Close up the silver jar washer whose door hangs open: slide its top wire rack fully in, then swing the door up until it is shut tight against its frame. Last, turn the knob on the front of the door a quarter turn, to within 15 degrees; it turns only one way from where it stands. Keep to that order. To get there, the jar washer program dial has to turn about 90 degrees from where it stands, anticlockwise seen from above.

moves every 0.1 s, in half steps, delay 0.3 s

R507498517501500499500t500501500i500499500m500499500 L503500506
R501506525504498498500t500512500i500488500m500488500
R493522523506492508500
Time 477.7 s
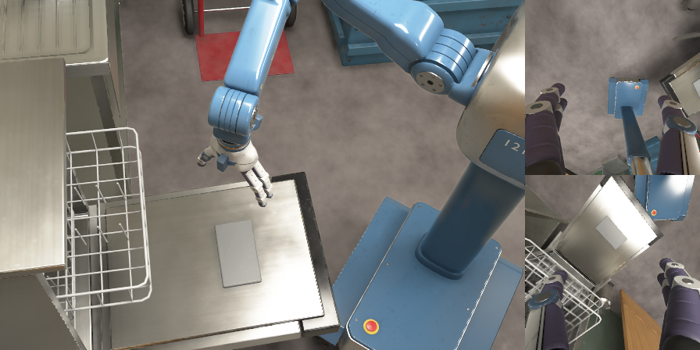C558 R503773418500600505586502448126t500425646i512574647m488574647e535694493 L636753305500600500415500553126t500575645i512426647m488426647e678658372

R486540525509486517500t500511499i500489499m500489499
R480552525511482524500t500507499i500490499m500490499
R479556527511480526500t500506500i500489500m500489500
R476554530511480526500t500506500i500488500m500488500
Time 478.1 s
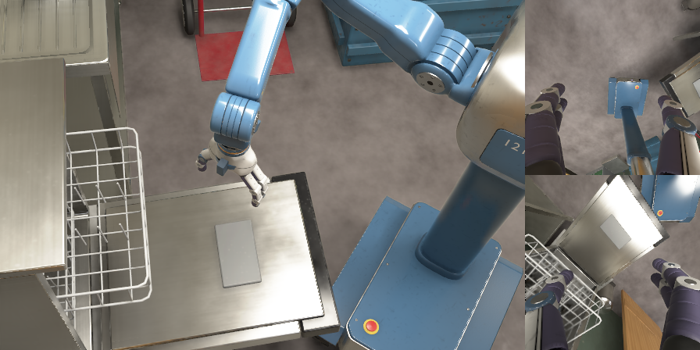C558 R501776420496600509588508452110t500436646i512563647m488563647e535694492 L636753305500600500415500553126t500575645i512426647m488426647e678658372

R475552534510478528500t500506500i500488500m500488500
R475548534510478528500t500507500i500488500m500488500
R475546534510478528500t500508500i500488500m500488500
R476544532510478528500t500509500i500495500m500495500
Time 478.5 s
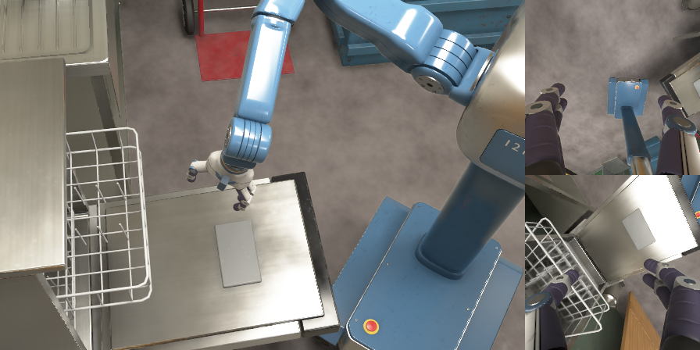C558 R494789422474596515590529468089t500443646i512550647m488550647e533696488 L636753305500600500415500553126t500575645i512426647m488426647e678658372

R473542533510478528500t500509500i500495500m500495500
R472538531510478528500t500509500i500497500m500497500
R471536533507476528500t500509500
R468534533507476528500t500502500i500495500m500495500
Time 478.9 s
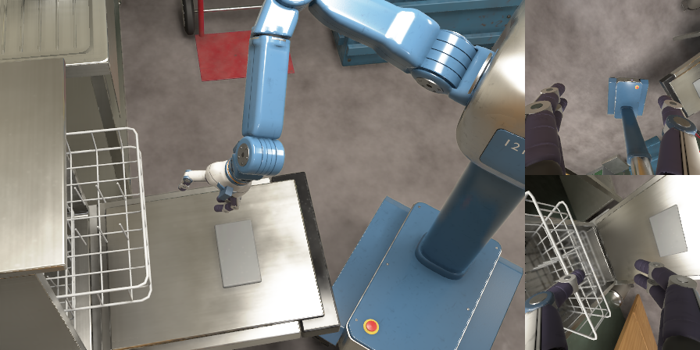C558 R487800425452587515586550486069t500453646i512539647m488539647e530704488 L636753305500600500415500553126t500575645i512426647m488426647e678658372

R459530533507476528500t500510499i500489499m500489499
R451526531507474528500t500504500i500497500m500497500
R442516526503478524500t500502500i500502500m500502500
R433504518501480520500
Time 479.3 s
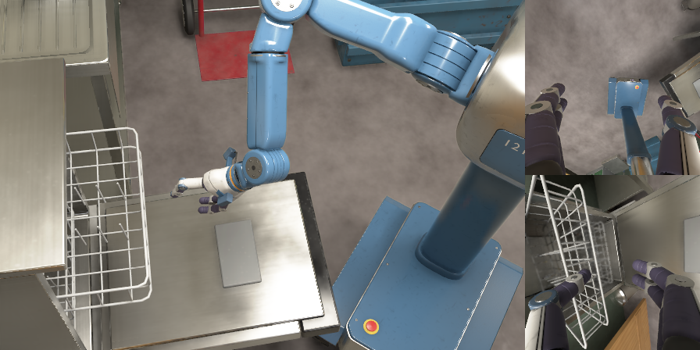C558 R479809428433574509574567504057t500461646i512535647m488535647e528711487 L636753305500600500415500553126t500575645i512426647m488426647e678658372

R434496513501486514500i500504500m500504500
R441492509500492508500
R441490503500496503500
R429492498t500498500 L501498501
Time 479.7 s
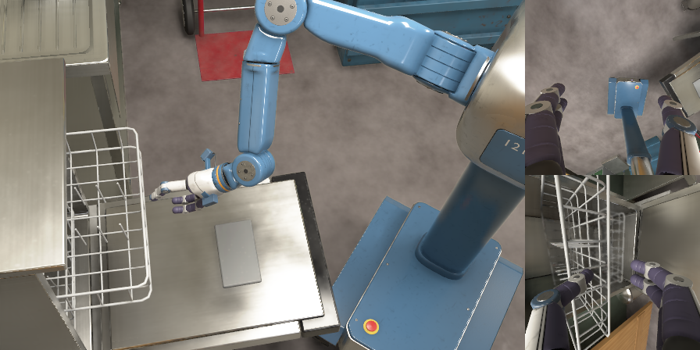C558 R465814430421561499560578517053t500464646i512534646m488534646e526715485 L636753305500600500415500553126t500575645i512426647m488426647e678658372

R415492496
R403494494500500500500
R399494492501500501500t500498500
R401494494
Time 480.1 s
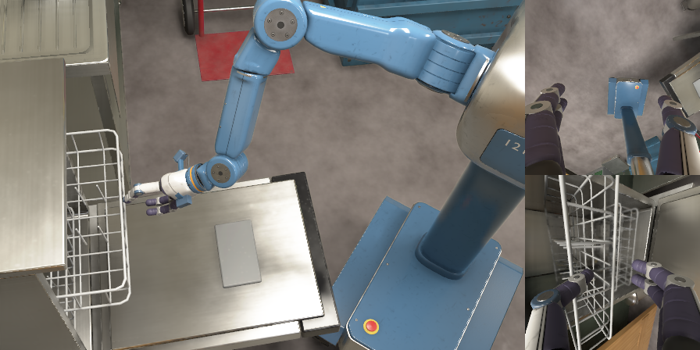C558 R450814428420560496558579518053t500465645i512535646m488535646e525713475 L636753305500600500415500553126t500575645i512426647m488426647e678658372

R412496496500500503500
R428496499500498506500
R449494503
R472494504
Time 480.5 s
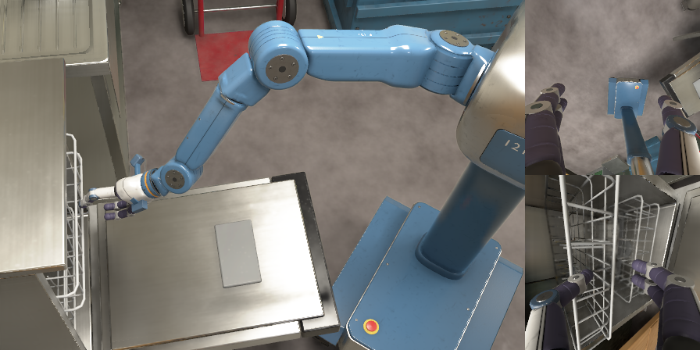C558 R427814424419559496558580519055t500463645i512535646m488535646e524716457 L636753305500600500415500553126t500575645i512426647m488426647e678658372

R486494509501502499500t500501500
R496492510500502497500
R506490508499500499500t500497501
R512496511t500491502
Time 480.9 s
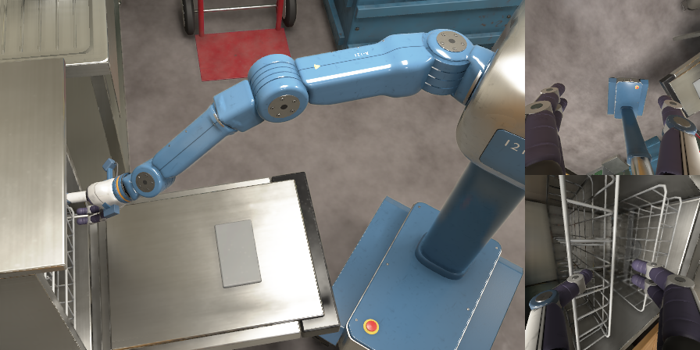C558 R414815422419558496557580519055t500463645i512535646m488535646e525728447 L636753305500600500415500553126t500575645i512426647m488426647e678658372

R516500512t500487503
Rt500483504
Rt500482505i500499500m500499500
R528502517506500500500t500466504i500511500m500511500
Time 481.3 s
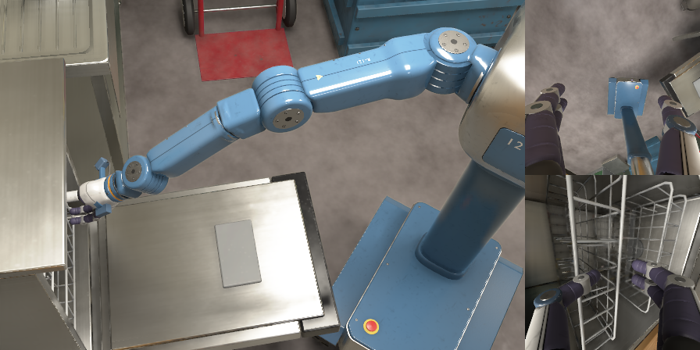C558 R411813421419559495557580518043t500475642i512535646m488535646e526735445 L638753305500600500415500553126t500575645i512426647m488426647e678658372

R538504521508500500500t500451500i500522500m500522500
R544502523510498501500t500435492i500530500m500530500
R547494526516496503500t500439489i500530500m500530500
R549486526520494505500t500450488
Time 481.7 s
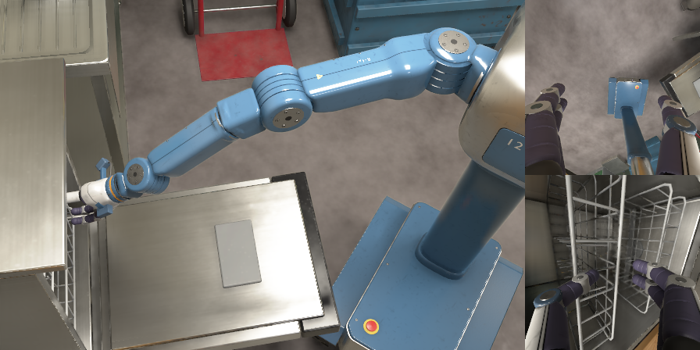C558 R413814421419559496557580520053t500470644i512540647m488540647e526734445 L637753305500600500415500553126t500575645i512426647m488426647e678658372

R554488524527490503500i500510499m500510499
R565506526533486500500t500494497
R578518524531490498500t500511507
R588528522532492497500t500515509
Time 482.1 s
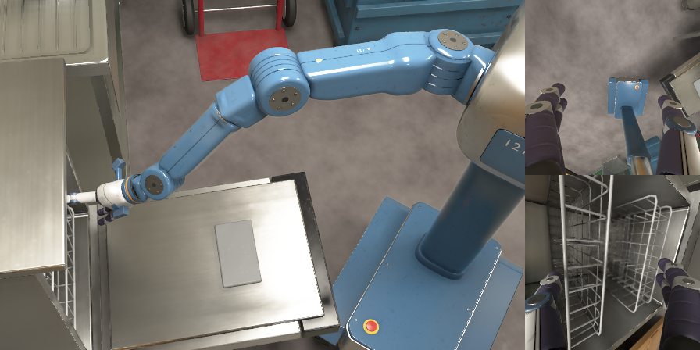C558 R421815423419558500556578527126t500413639i512573647m488573647e525725448 L636753305500600500415500553126t500575645i512426647m488426647e678658372

R593532519535488497500t500512506
R593536516535486497500
R593538516534486495500
R594540515534486495500
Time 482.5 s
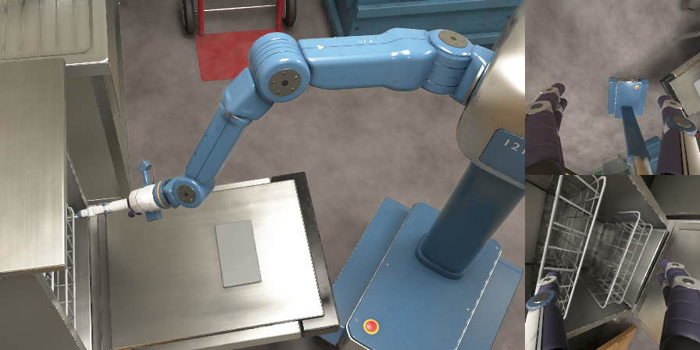C558 R438820426419559506553568551126t500420644i512574647m488574647e525718451 L636753305500600500415500553126t500575645i512426647m488426647e678658372

R594540518534486498500
R594538518534484498500
R594534518534482495500
R597534521532482494500
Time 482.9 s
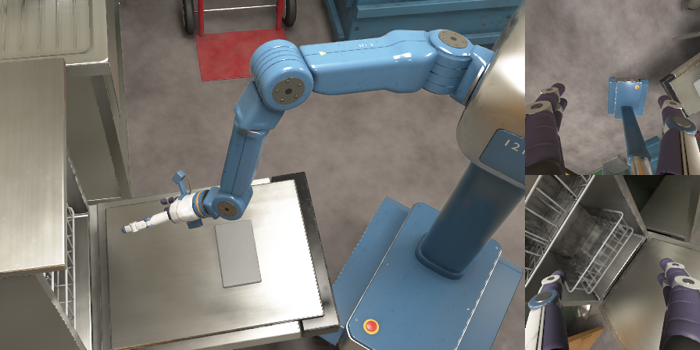C558 R458830428420558512547551572126t500425645i512574646m488574646e526718447 L636753305500600500415500553126t500575645i512426647m488426647e678658372

R593532522531482496500
R595532523531480496500
R596532525531480496500
R595530526530480497500
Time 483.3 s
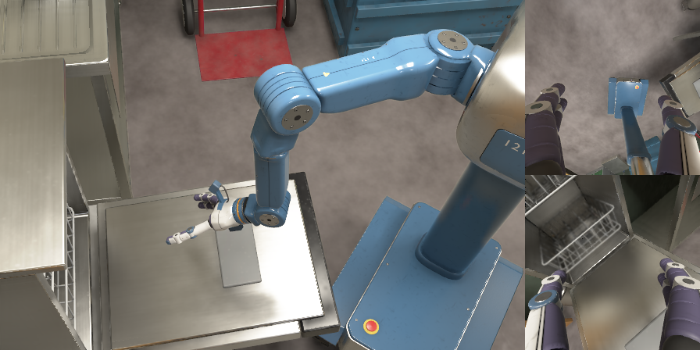C558 R479838431419557515537530588126t500425645i512574646m488574646e528723437 L636753305500600500415500553126t500575645i512426647m488426647e678658372

R593528528530480497500
R594528531529478494500
R594526531529478494500
R592526532528478496500
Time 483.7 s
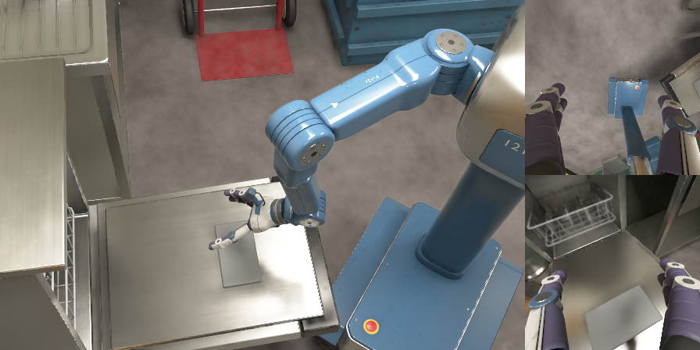C558 R501845436418556515523507597126t500425645i512574646m488574646e534732424 L636753305500600500415500553126t500575645i512426647m488426647e678658372

R592526532528478496500
R591524534527478494500
R594526536527476494500
R591526536525476496500
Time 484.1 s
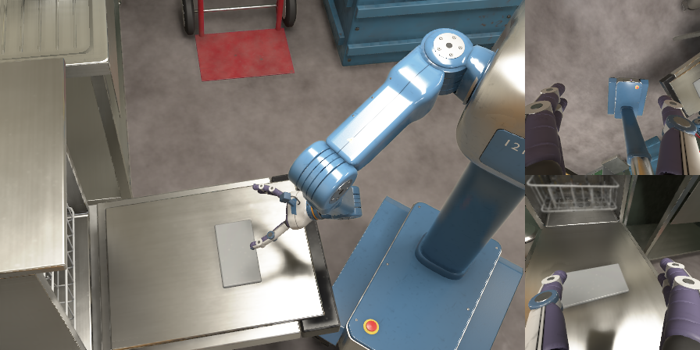C558 R521851442418555513506485599126t500425645i512574646m488574646e546745412 L636753305500600500415500553126t500575645i512426647m488426647e678658372

R591528536528476496500
R588528537528476496500
R584532535525476496500
R581540535527476494500
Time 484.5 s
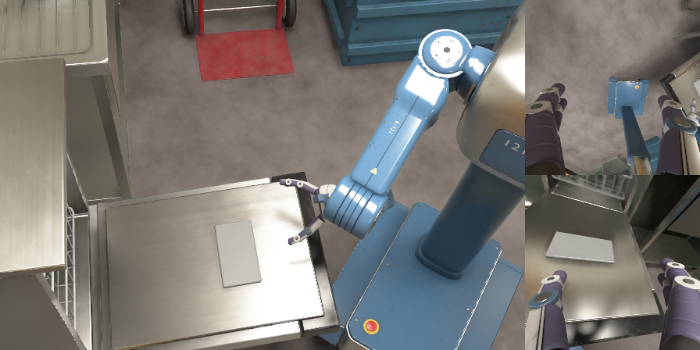C558 R542857449418556509486465593126t500425645i512574646m488574646e562761404 L636753305500600500415500553126t500575645i512426647m488426647e678658372

R568552529528478496500
R557564527528478499500
R538574521530480500500
R519580512531482501500
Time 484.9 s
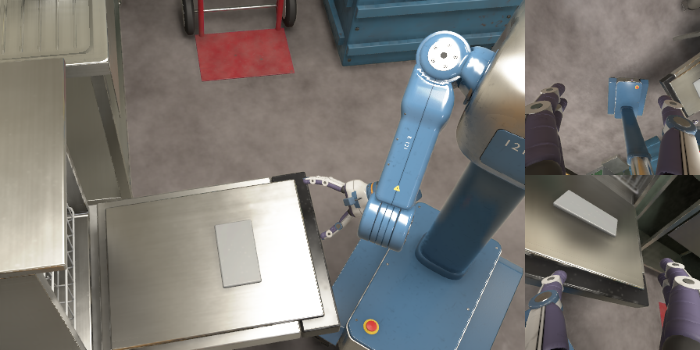C558 R560865456418557506469447579126t500425645i512574646m488574646e580776404 L636753305500600500415500553126t500575645i512426647m488426647e678658372

R500580500531484504500
R481570488530488506500
R463546478524492506500
R453522471519496506500
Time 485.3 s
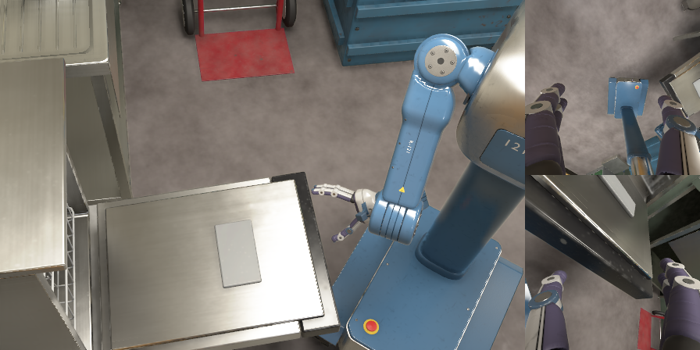C558 R567882460416554507460430559126t500425645i512574646m488574646e589788414 L636753305500600500415500553126t500575645i512426647m488426647e678658372

R455504475513498506500
R462498482507498504500
R478496491503500503500
hold
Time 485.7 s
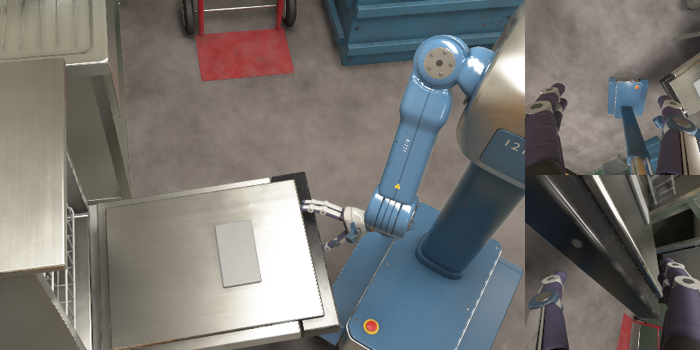C558 R560891455413548511461419544126t500425645i512574646m488574646e588793420 L636753305500600500415500553126t500575645i512426647m488426647e678658372

R501498501500500500500
hold
hold
hold
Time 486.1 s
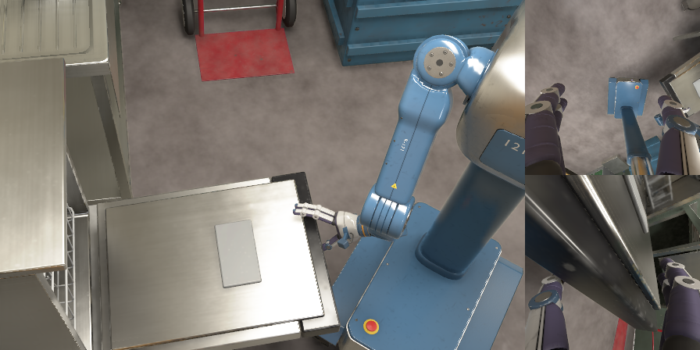C558 R554890453412546513463417541126t500425645i512574646m488574646e586792419 L636753305500600500415500553126t500575645i512426647m488426647e678658372

R500498503
R502498504
hold
hold
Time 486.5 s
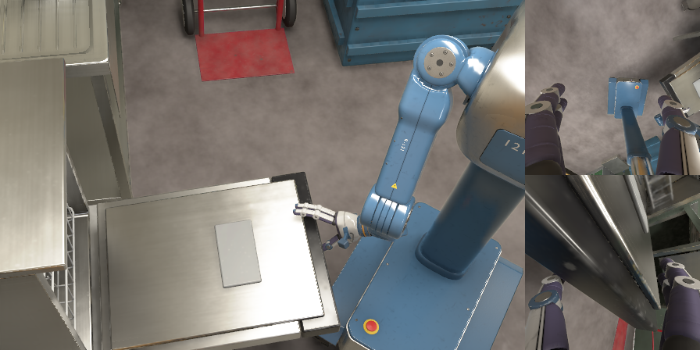C558 R554890453412546513463417541126t500425645i512574646m488574646e586792419 L636753305500600500415500553126t500575645i512426647m488426647e678658372

hold
R491480489507500501500t500512500i500488500m500488500
R483460477514498502500
R485444478516498503500t500510500i500489500m500489500
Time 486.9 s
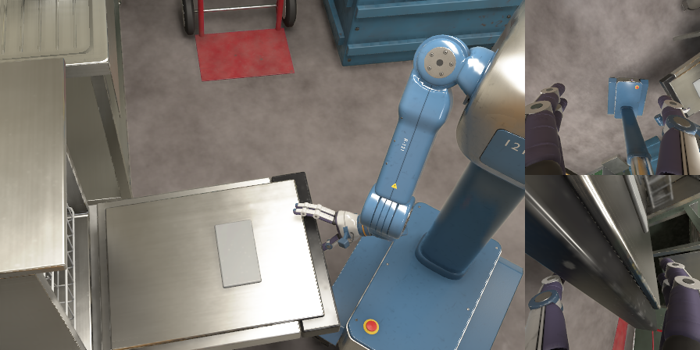C558 R554890453412546513463417541126t500425645i512574646m488574646e586792419 L636753305500600500415500553126t500575645i512426647m488426647e678658372

R489434485513500501500t500495500i500489499m500489499
R494418492511502499500i500489500m500489500
R494402495511502499500t500493500i500488500m500488500
R488396492511502497500i500488500m500488500
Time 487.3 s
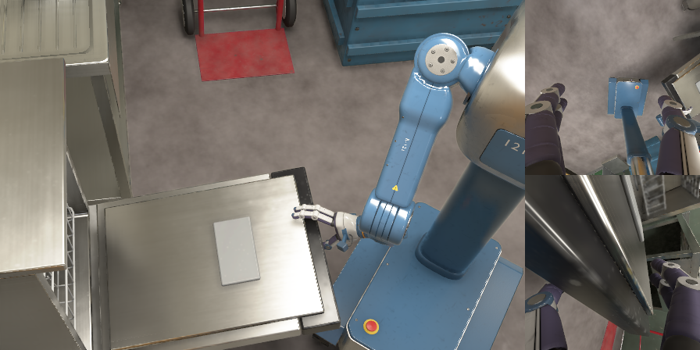C558 R552883449411544515463413533110t500435645i512562647m488562647e584786413 L636753305500600500415500553126t500575645i512426647m488426647e678658372

R480392490512502495500i500488500m500488500
R474392490511502497500t500505502i500501500m500501500
R470392489510504498500t500514503i500499500m500499500
R467394489510504501500t500524505i500493500m500493500
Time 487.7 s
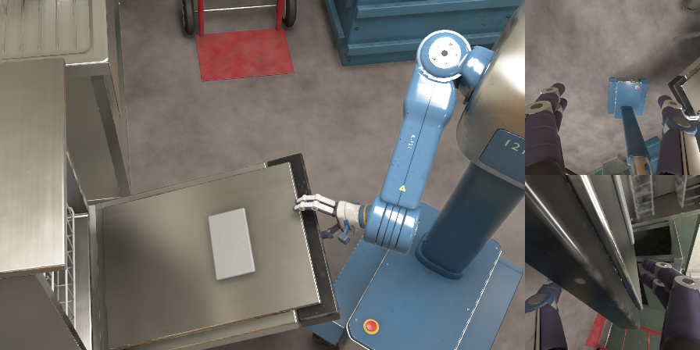C558 R549860447413545520460412525106t500424644i512547647m488547647e582770400 L636753305500600500415500553126t500575645i512426647m488426647e678658372

R464396489510506501500t500532505i500483499m500483499
R460398488510506504500t500529503i500484498m500484498
R457398488510506509500t500526500i500480496m500480496
R453400487512508511500t500528495i500483496m500483496
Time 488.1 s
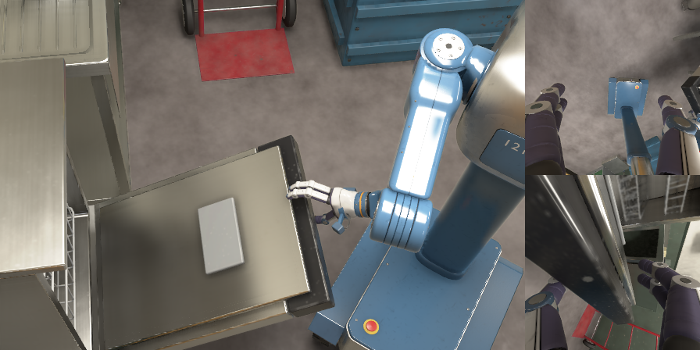C558 R543837444414545525458411518089t500436647i512542647m488542647e579748391 L636753305500600500415500553126t500575645i512426647m488426647e678658372

R450402487511508512500t500528494i500485497m500485497
R445404486511508515500i500490499m500487498
R444408484511508515500t500516497i500497500m500490498
R440410483508506515500t500508499i500501501m500497500
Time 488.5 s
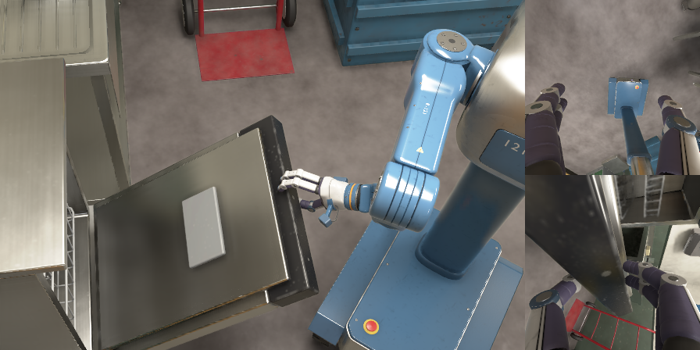C558 R532816441414538533463408512053t500452648i512520643m488526645e575725390 L636753305500600500415500553126t500575645i512426647m488426647e678658372

R433414485505504515500t500502499i500503500m500505501
R426418484505502515500t500501500i500503500m500508502
R418424483505502515500t500510500i500515501m500517502
R410428483504500517500t500515500
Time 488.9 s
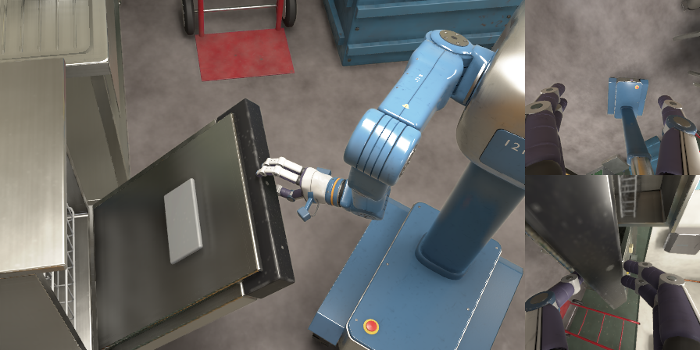C558 R519797437413528540472404506052t500452646i512523645m488520644e563704400 L636753305500600500415500553126t500575645i512426647m488426647e678658372

R424444488501498514500t500518500
R456470495t500518500
R486490501500500506500t500516499
Rt500514499
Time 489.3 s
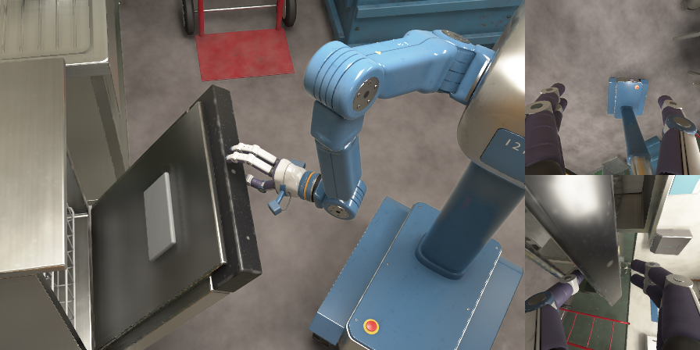C558 R503781434411520542480402503065t500453645i512535646m488536647e547691422 L637753305500600500415500553126t500575645i512426647m488426647e678658372

hold
Rt500512499
hold
R499498504500500500500 L502500504
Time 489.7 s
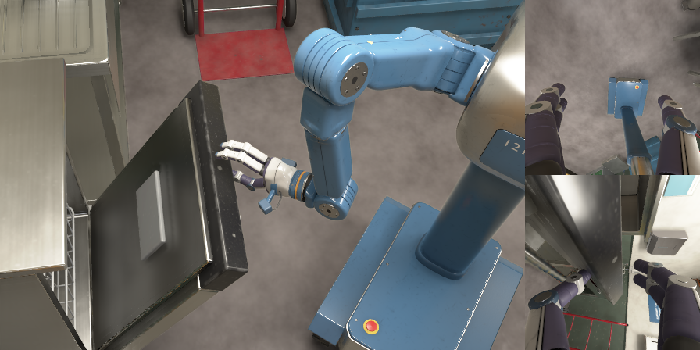C558 R500779433411518542482402503060t500460646i512538646m488538647e544689428 L636753305500600500415500553126t500575645i512426647m488426647e678658372

hold
hold
R499498504t500507498
hold
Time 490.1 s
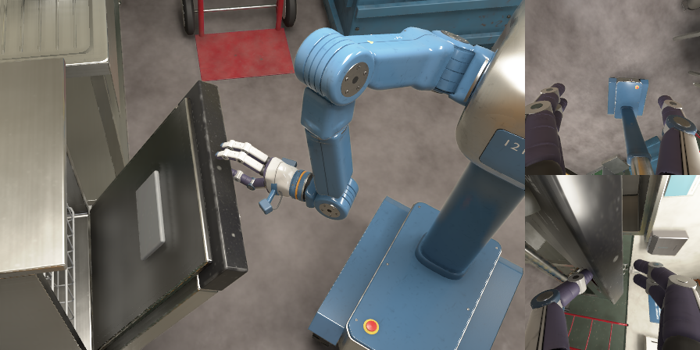C558 R500779433411519542481402503057t500464646i512538646m488538647e544689427 L636753305500600500415500553126t500575645i512426647m488426647e678658372

R492494503t500505499
R470482500500498506500t500504499
R446468494502498510500t500504500
R422456491502498513500
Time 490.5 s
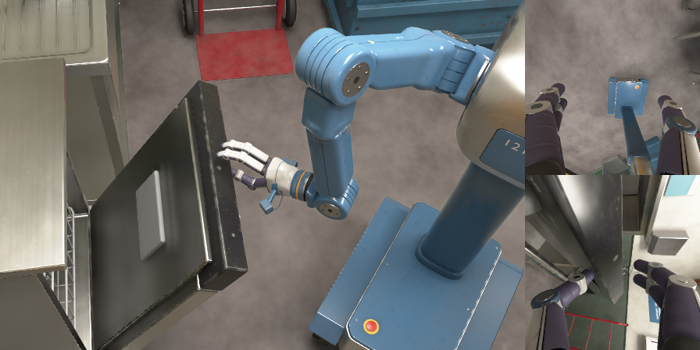C558 R501779433411519542481402503056t500465645i512538646m488538647e544689427 L636753305500600500415500553126t500575645i512426647m488426647e678658372

R406450491501496514500t500504500
R396446490501494514500t500503500
R398450491502494513500
R395454491502492513500t500502500
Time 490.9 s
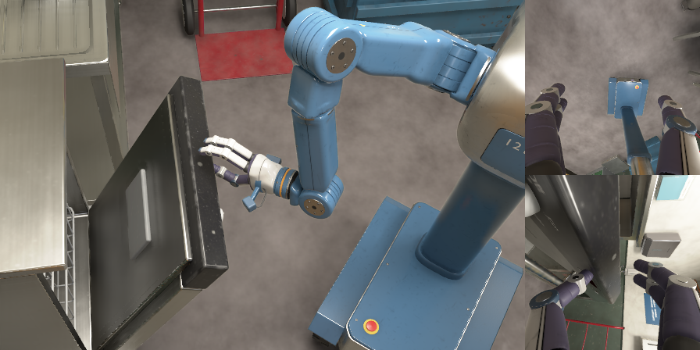C558 R489772431410513541486401501057t500464645i512538646m488538647e539688437 L637753305500600500415500553126t500575645i512426647m488426647e678658372

R396458493502488513500t500501500 L500498503
R393460493502486513500
R396466493501486511500t500501500
R402472492502486510500t500501501
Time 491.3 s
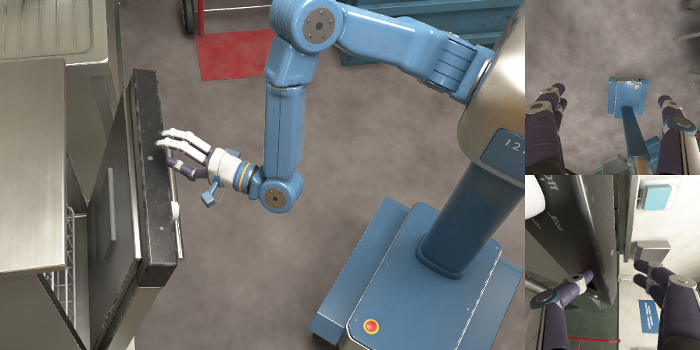C558 R471763428408507538492400500057t500464645i512538646m488538647e533690453 L637753305500600500415500553126t500575645i512426647m488426647e678658372

R413478495503486508500
R426482498502486507500
R439488502502486504500t500502500
R451488504502488504500
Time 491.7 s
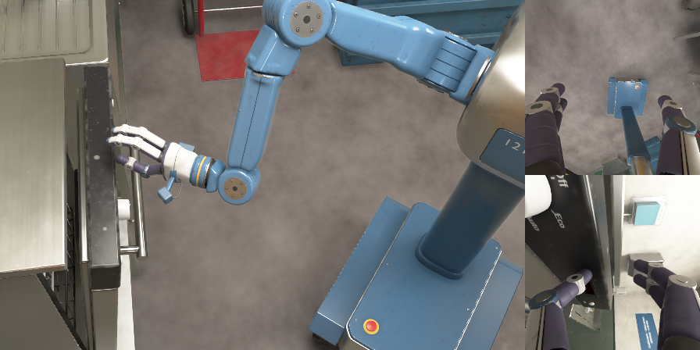C558 R447756424404499527500400498059t500461645i512538646m488538647e530694460 L637753305500600500415500553126t500575645i512426647m488426647e678658372

R461492505502492504500
R466494505t500502500
R468494506500498503500
R469496504
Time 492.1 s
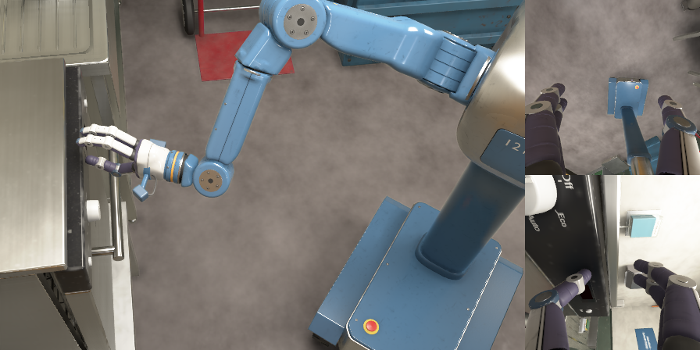C558 R435754422402497518503400497060t500460646i512538646m488538647e529698462 L637753305500600500415500553126t500575645i512426647m488426647e678658372

R473498506t500504500
hold
Rt500503501
Rt500504501
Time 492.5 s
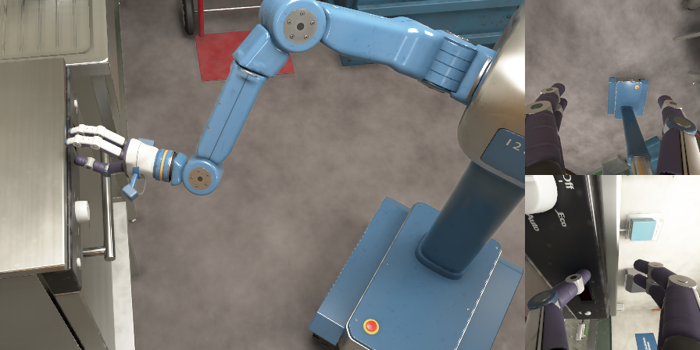C558 R431753421401497517503400497060t500460645i512538646m488538647e528699461 L637753305500600500415500553126t500575645i512426647m488426647e678658372

hold
R489502503499500504500t500504501
R507510493499496504500
R526522477500490503500t500504501
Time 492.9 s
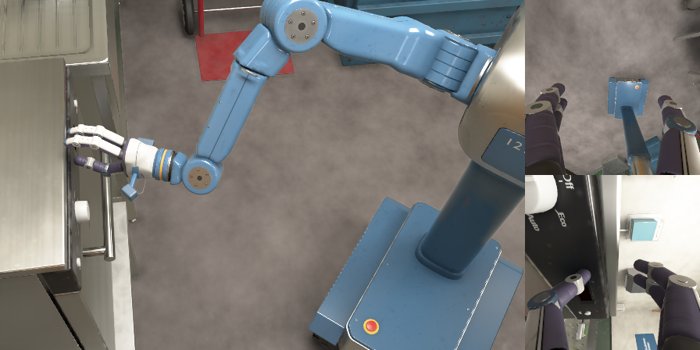C558 R431753421401498516502400497061t500460645i512538646m488538647e528699460 L637753305500600500415500553126t500575645i512426647m488426647e678658372

R546538461503484500500t500501500
R557542449503478500500t500498499
R551542444504476498500t500497499
R535540446503474497500
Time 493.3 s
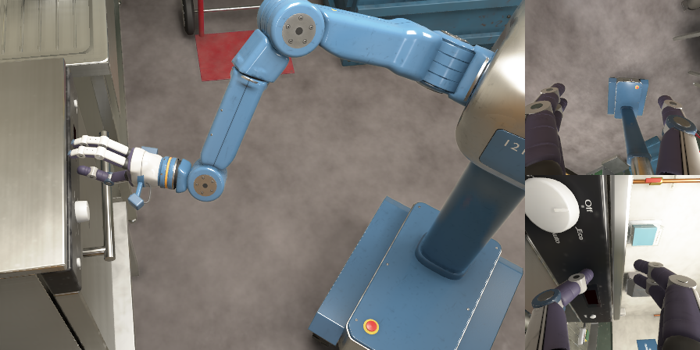C558 R433756417401497512502400497057t500464646i512538646m488538647e529699459 L636754305500600500415500553126t500575645i512426647m488426647e678658372

R511530461503476497500
R490520478503480497500
R475508491501488499500
R469498499
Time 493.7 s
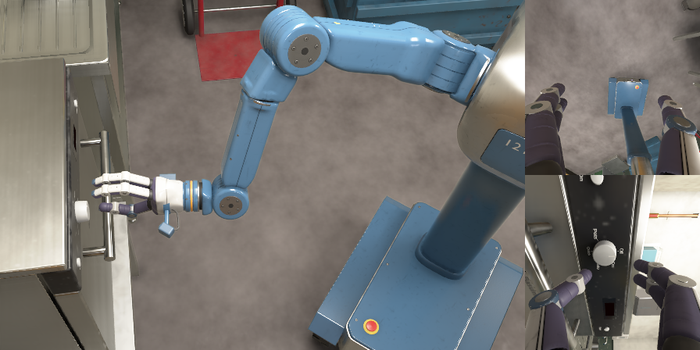C558 R443767402400499492501400495059t500461645i512538646m488538647e529700450 L637753305500600500415500553126t500575645i512426647m488426647e678658372

R472494501
R479494502
R489494506
hold
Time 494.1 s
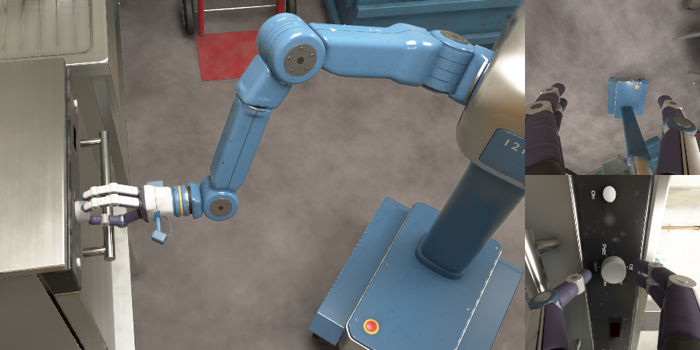C558 R437769398401500485501400494060t500461645i512538646m488538647e529703449 L636753305500600500415500553126t500575645i512426647m488426647e678658372

hold
hold
hold
hold
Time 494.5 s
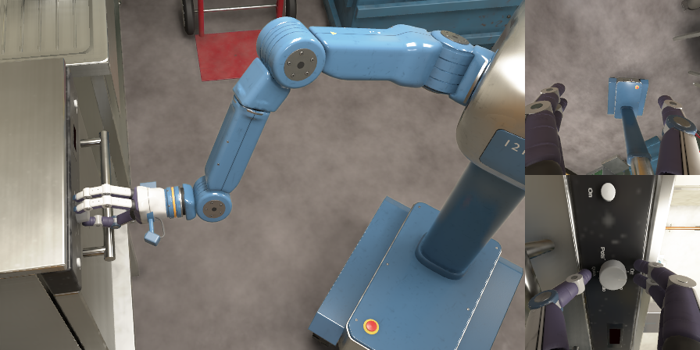C558 R435769397401500484501400494060t500461645i512538646m488538647e529704447 L636754305500600500415500553126t500575645i512426647m488426647e678658372

R501496511
hold
hold
hold
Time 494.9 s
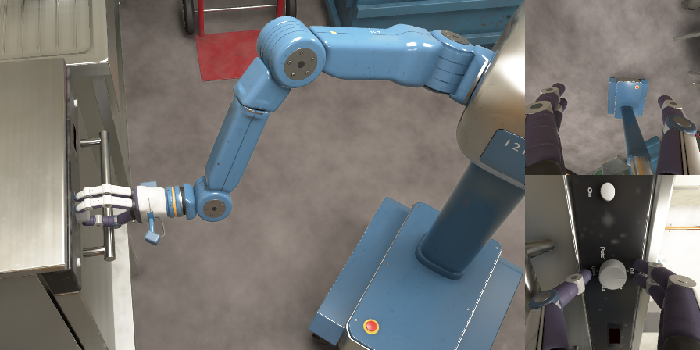C558 R435769397401500484501400494060t500461645i512538646m488538647e529704447 L636753305500600500415500553126t500575645i512426647m488426647e678658372

hold
Rt500508500i500492500m500492500
Rt500512500i500488500m500488500
Rt500512500i500488500m500488500
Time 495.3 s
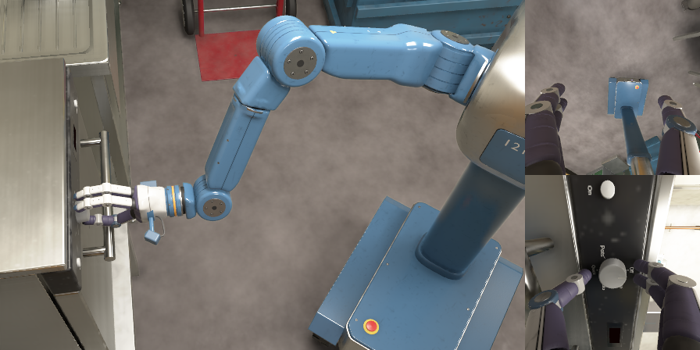C558 R435769398401500484501400495060t500461645i512538646m488538647e529704448 L636753305500600500415500553126t500575645i512426647m488426647e678658372

Rt500512500i500488500m500488500
Rt500509500m500491500
Rt500506498i500496499m500495498
Rt500514494i500491496m500490496
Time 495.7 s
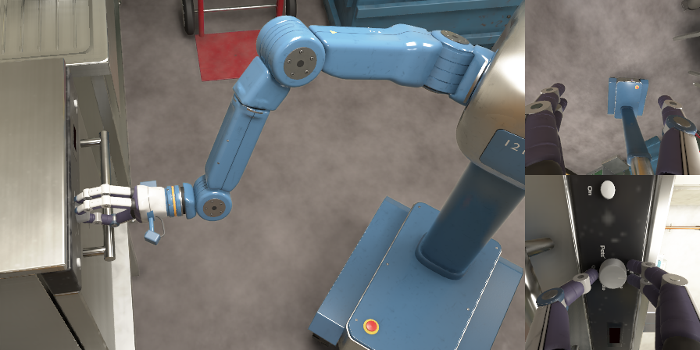C558 R435769398401500484501400494040t500471645i512528646m488529647e529704448 L636753305500600500415500553126t500575645i512426647m488426647e678658372

Rt500523490i500484494m500484493
R500496508493500499500m500484494
R503494508471500496500t500524490i500483494m500482494
R503494508446500491500
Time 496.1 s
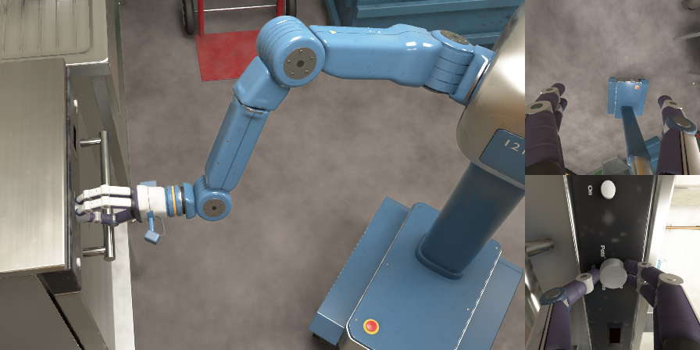C558 R435769398401500485501400494031t500475645i512523646m488523646e529704448 L636753305500600500415500553126t500575645i512426647m488426647e678658372

R503494508422502488500i500483495
R503494508407502486500t500523491
R503494508403500485500
R502494510403500485500
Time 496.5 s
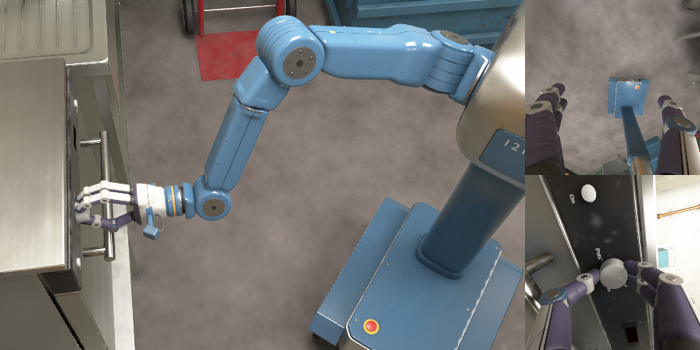C558 R435769398401500484496403524029t500476645i512522646m488523646e528704448 L636754305500600500415500553126t500575645i512426647m488426647e678658372

R502494510403500485500
R502496510407500486500
R502496510420502487500
R502496510444502490500
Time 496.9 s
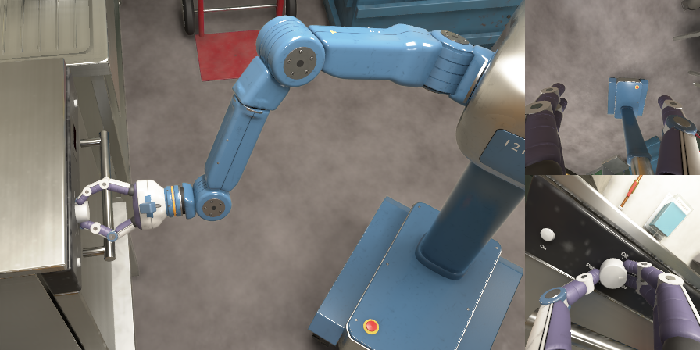C558 R435769397401500484487446583029t500476645i512522646m488523646e529704448 L636753305500600500415500553126t500575645i512426647m488426647e678658372

R502496510471500496500
hold
hold
Rt500521492i500485495m500484495
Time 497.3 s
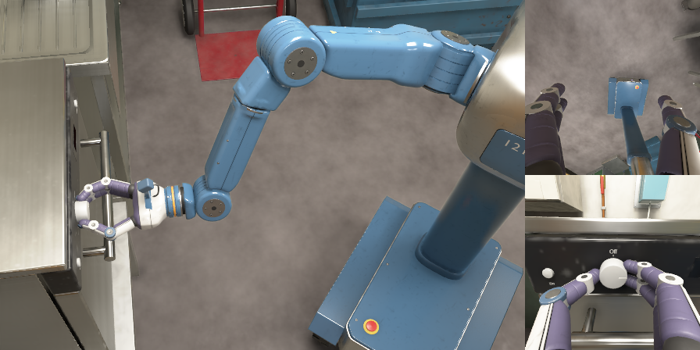C558 R435769397401500485485496599029t500476645i512522646m488523646e529704448 L636754305500600500415500553126t500575645i512426647m488426647e678658372

Rt500510497i500493498m500493498
Rt500499500i500501500m500501500
Rt500497500i500503500m500503500
R502496510t500496500i500504500m500504500
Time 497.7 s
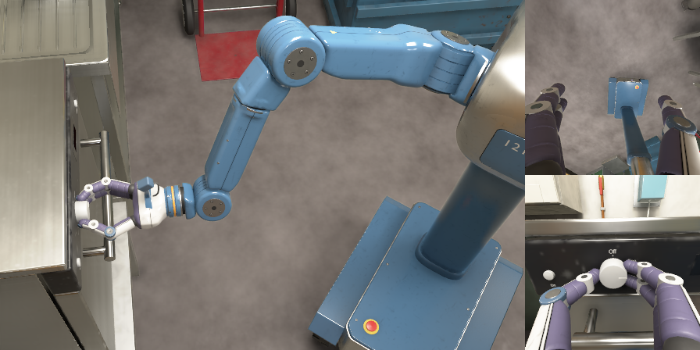C558 R435769397401500484484497599029t500476645i512522646m488523646e529704448 L636754305500600500415500553126t500575645i512426647m488426647e678658372

Rt500487500i500514500m500514500
Rt500481500i500519500m500518500
Rt500486500i500515500
Rm500508500
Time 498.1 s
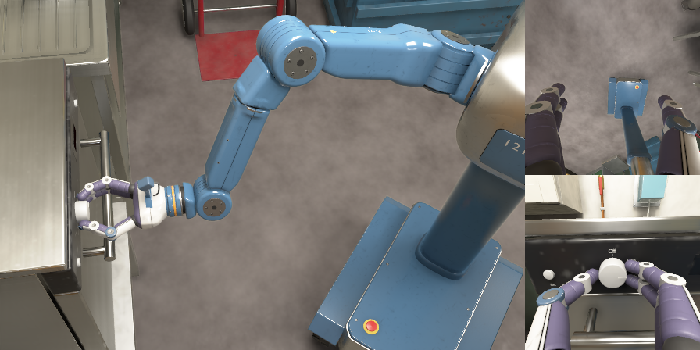C558 R435769398401500484484497599036t500472645i512525646m488525646e529704448 L636753305500600500415500553126t500575645i512426647m488426647e678658372

Ri500503500
hold
R510496509
R522496512
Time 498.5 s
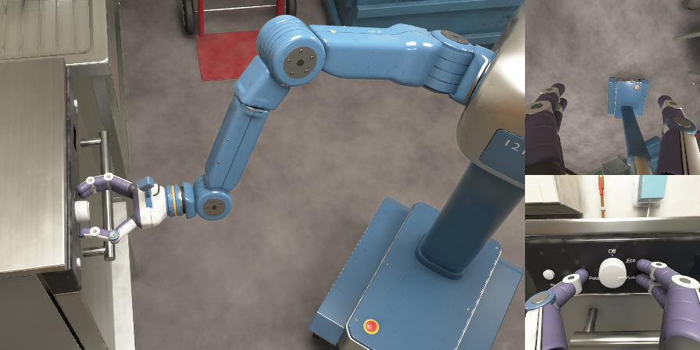C558 R435769398401500484484497599069t500456645i512542646m488542646e529704448 L636753305500600500415500553126t500575645i512426647m488426647e678658372

R542496516
R562496518
R560496517
R549498514
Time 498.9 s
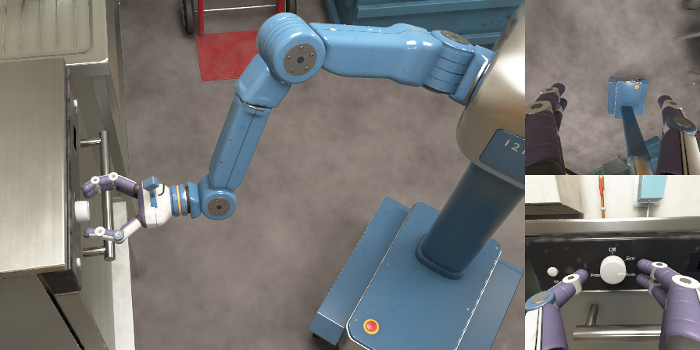C558 R438769398401500484484497599069t500456645i512543646m488542646e529703449 L636754305500600500415500553126t500575645i512426647m488426647e678658372

R530498511
R510498509
hold
hold
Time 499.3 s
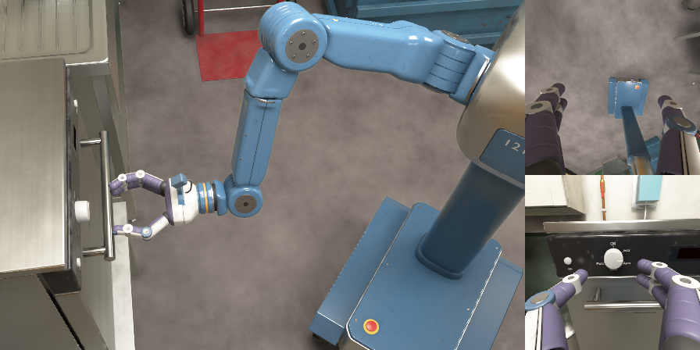C558 R450769400401500484484497599069t500456645i512543646m488542646e529700452 L636753305500600500415500553126t500575645i512426647m488426647e678658372

hold
hold
hold
hold
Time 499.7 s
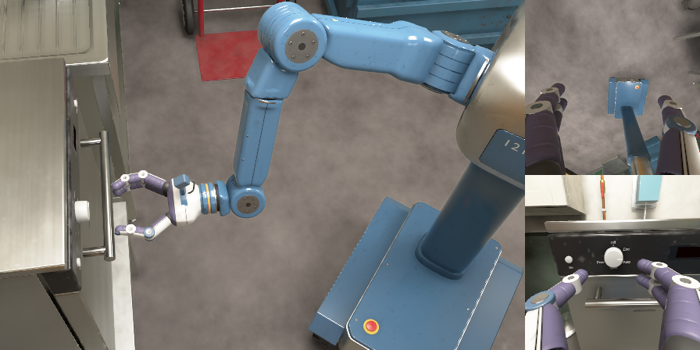C558 R451769400401500484484497599069t500456645i512543646m488542646e529700453 L636754305500600500415500553126t500575645i512426647m488426647e678658372

hold
hold
hold
hold
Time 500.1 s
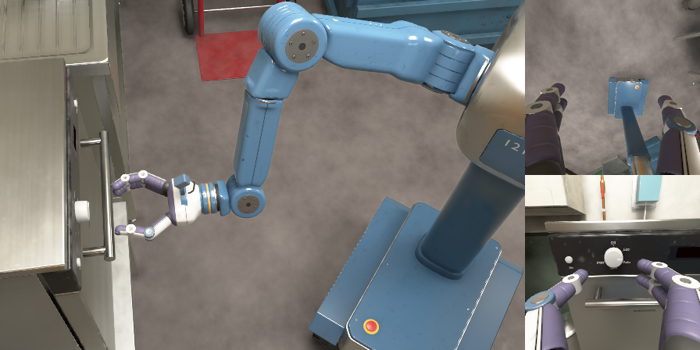C558 R451769400401500484484497599069t500456645i512543646m488542646e529700453 L636753305500600500415500553126t500575645i512426647m488426647e678658372

hold
hold
hold
hold
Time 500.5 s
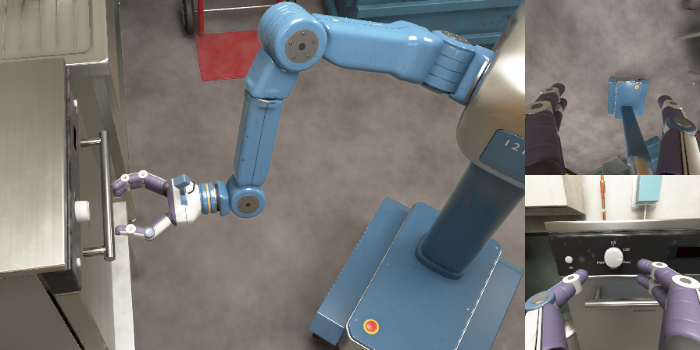C558 R451769400401500484484497599069t500456645i512543646m488542646e529700452 L636753305500600500415500553126t500575645i512426647m488426647e678658372

done
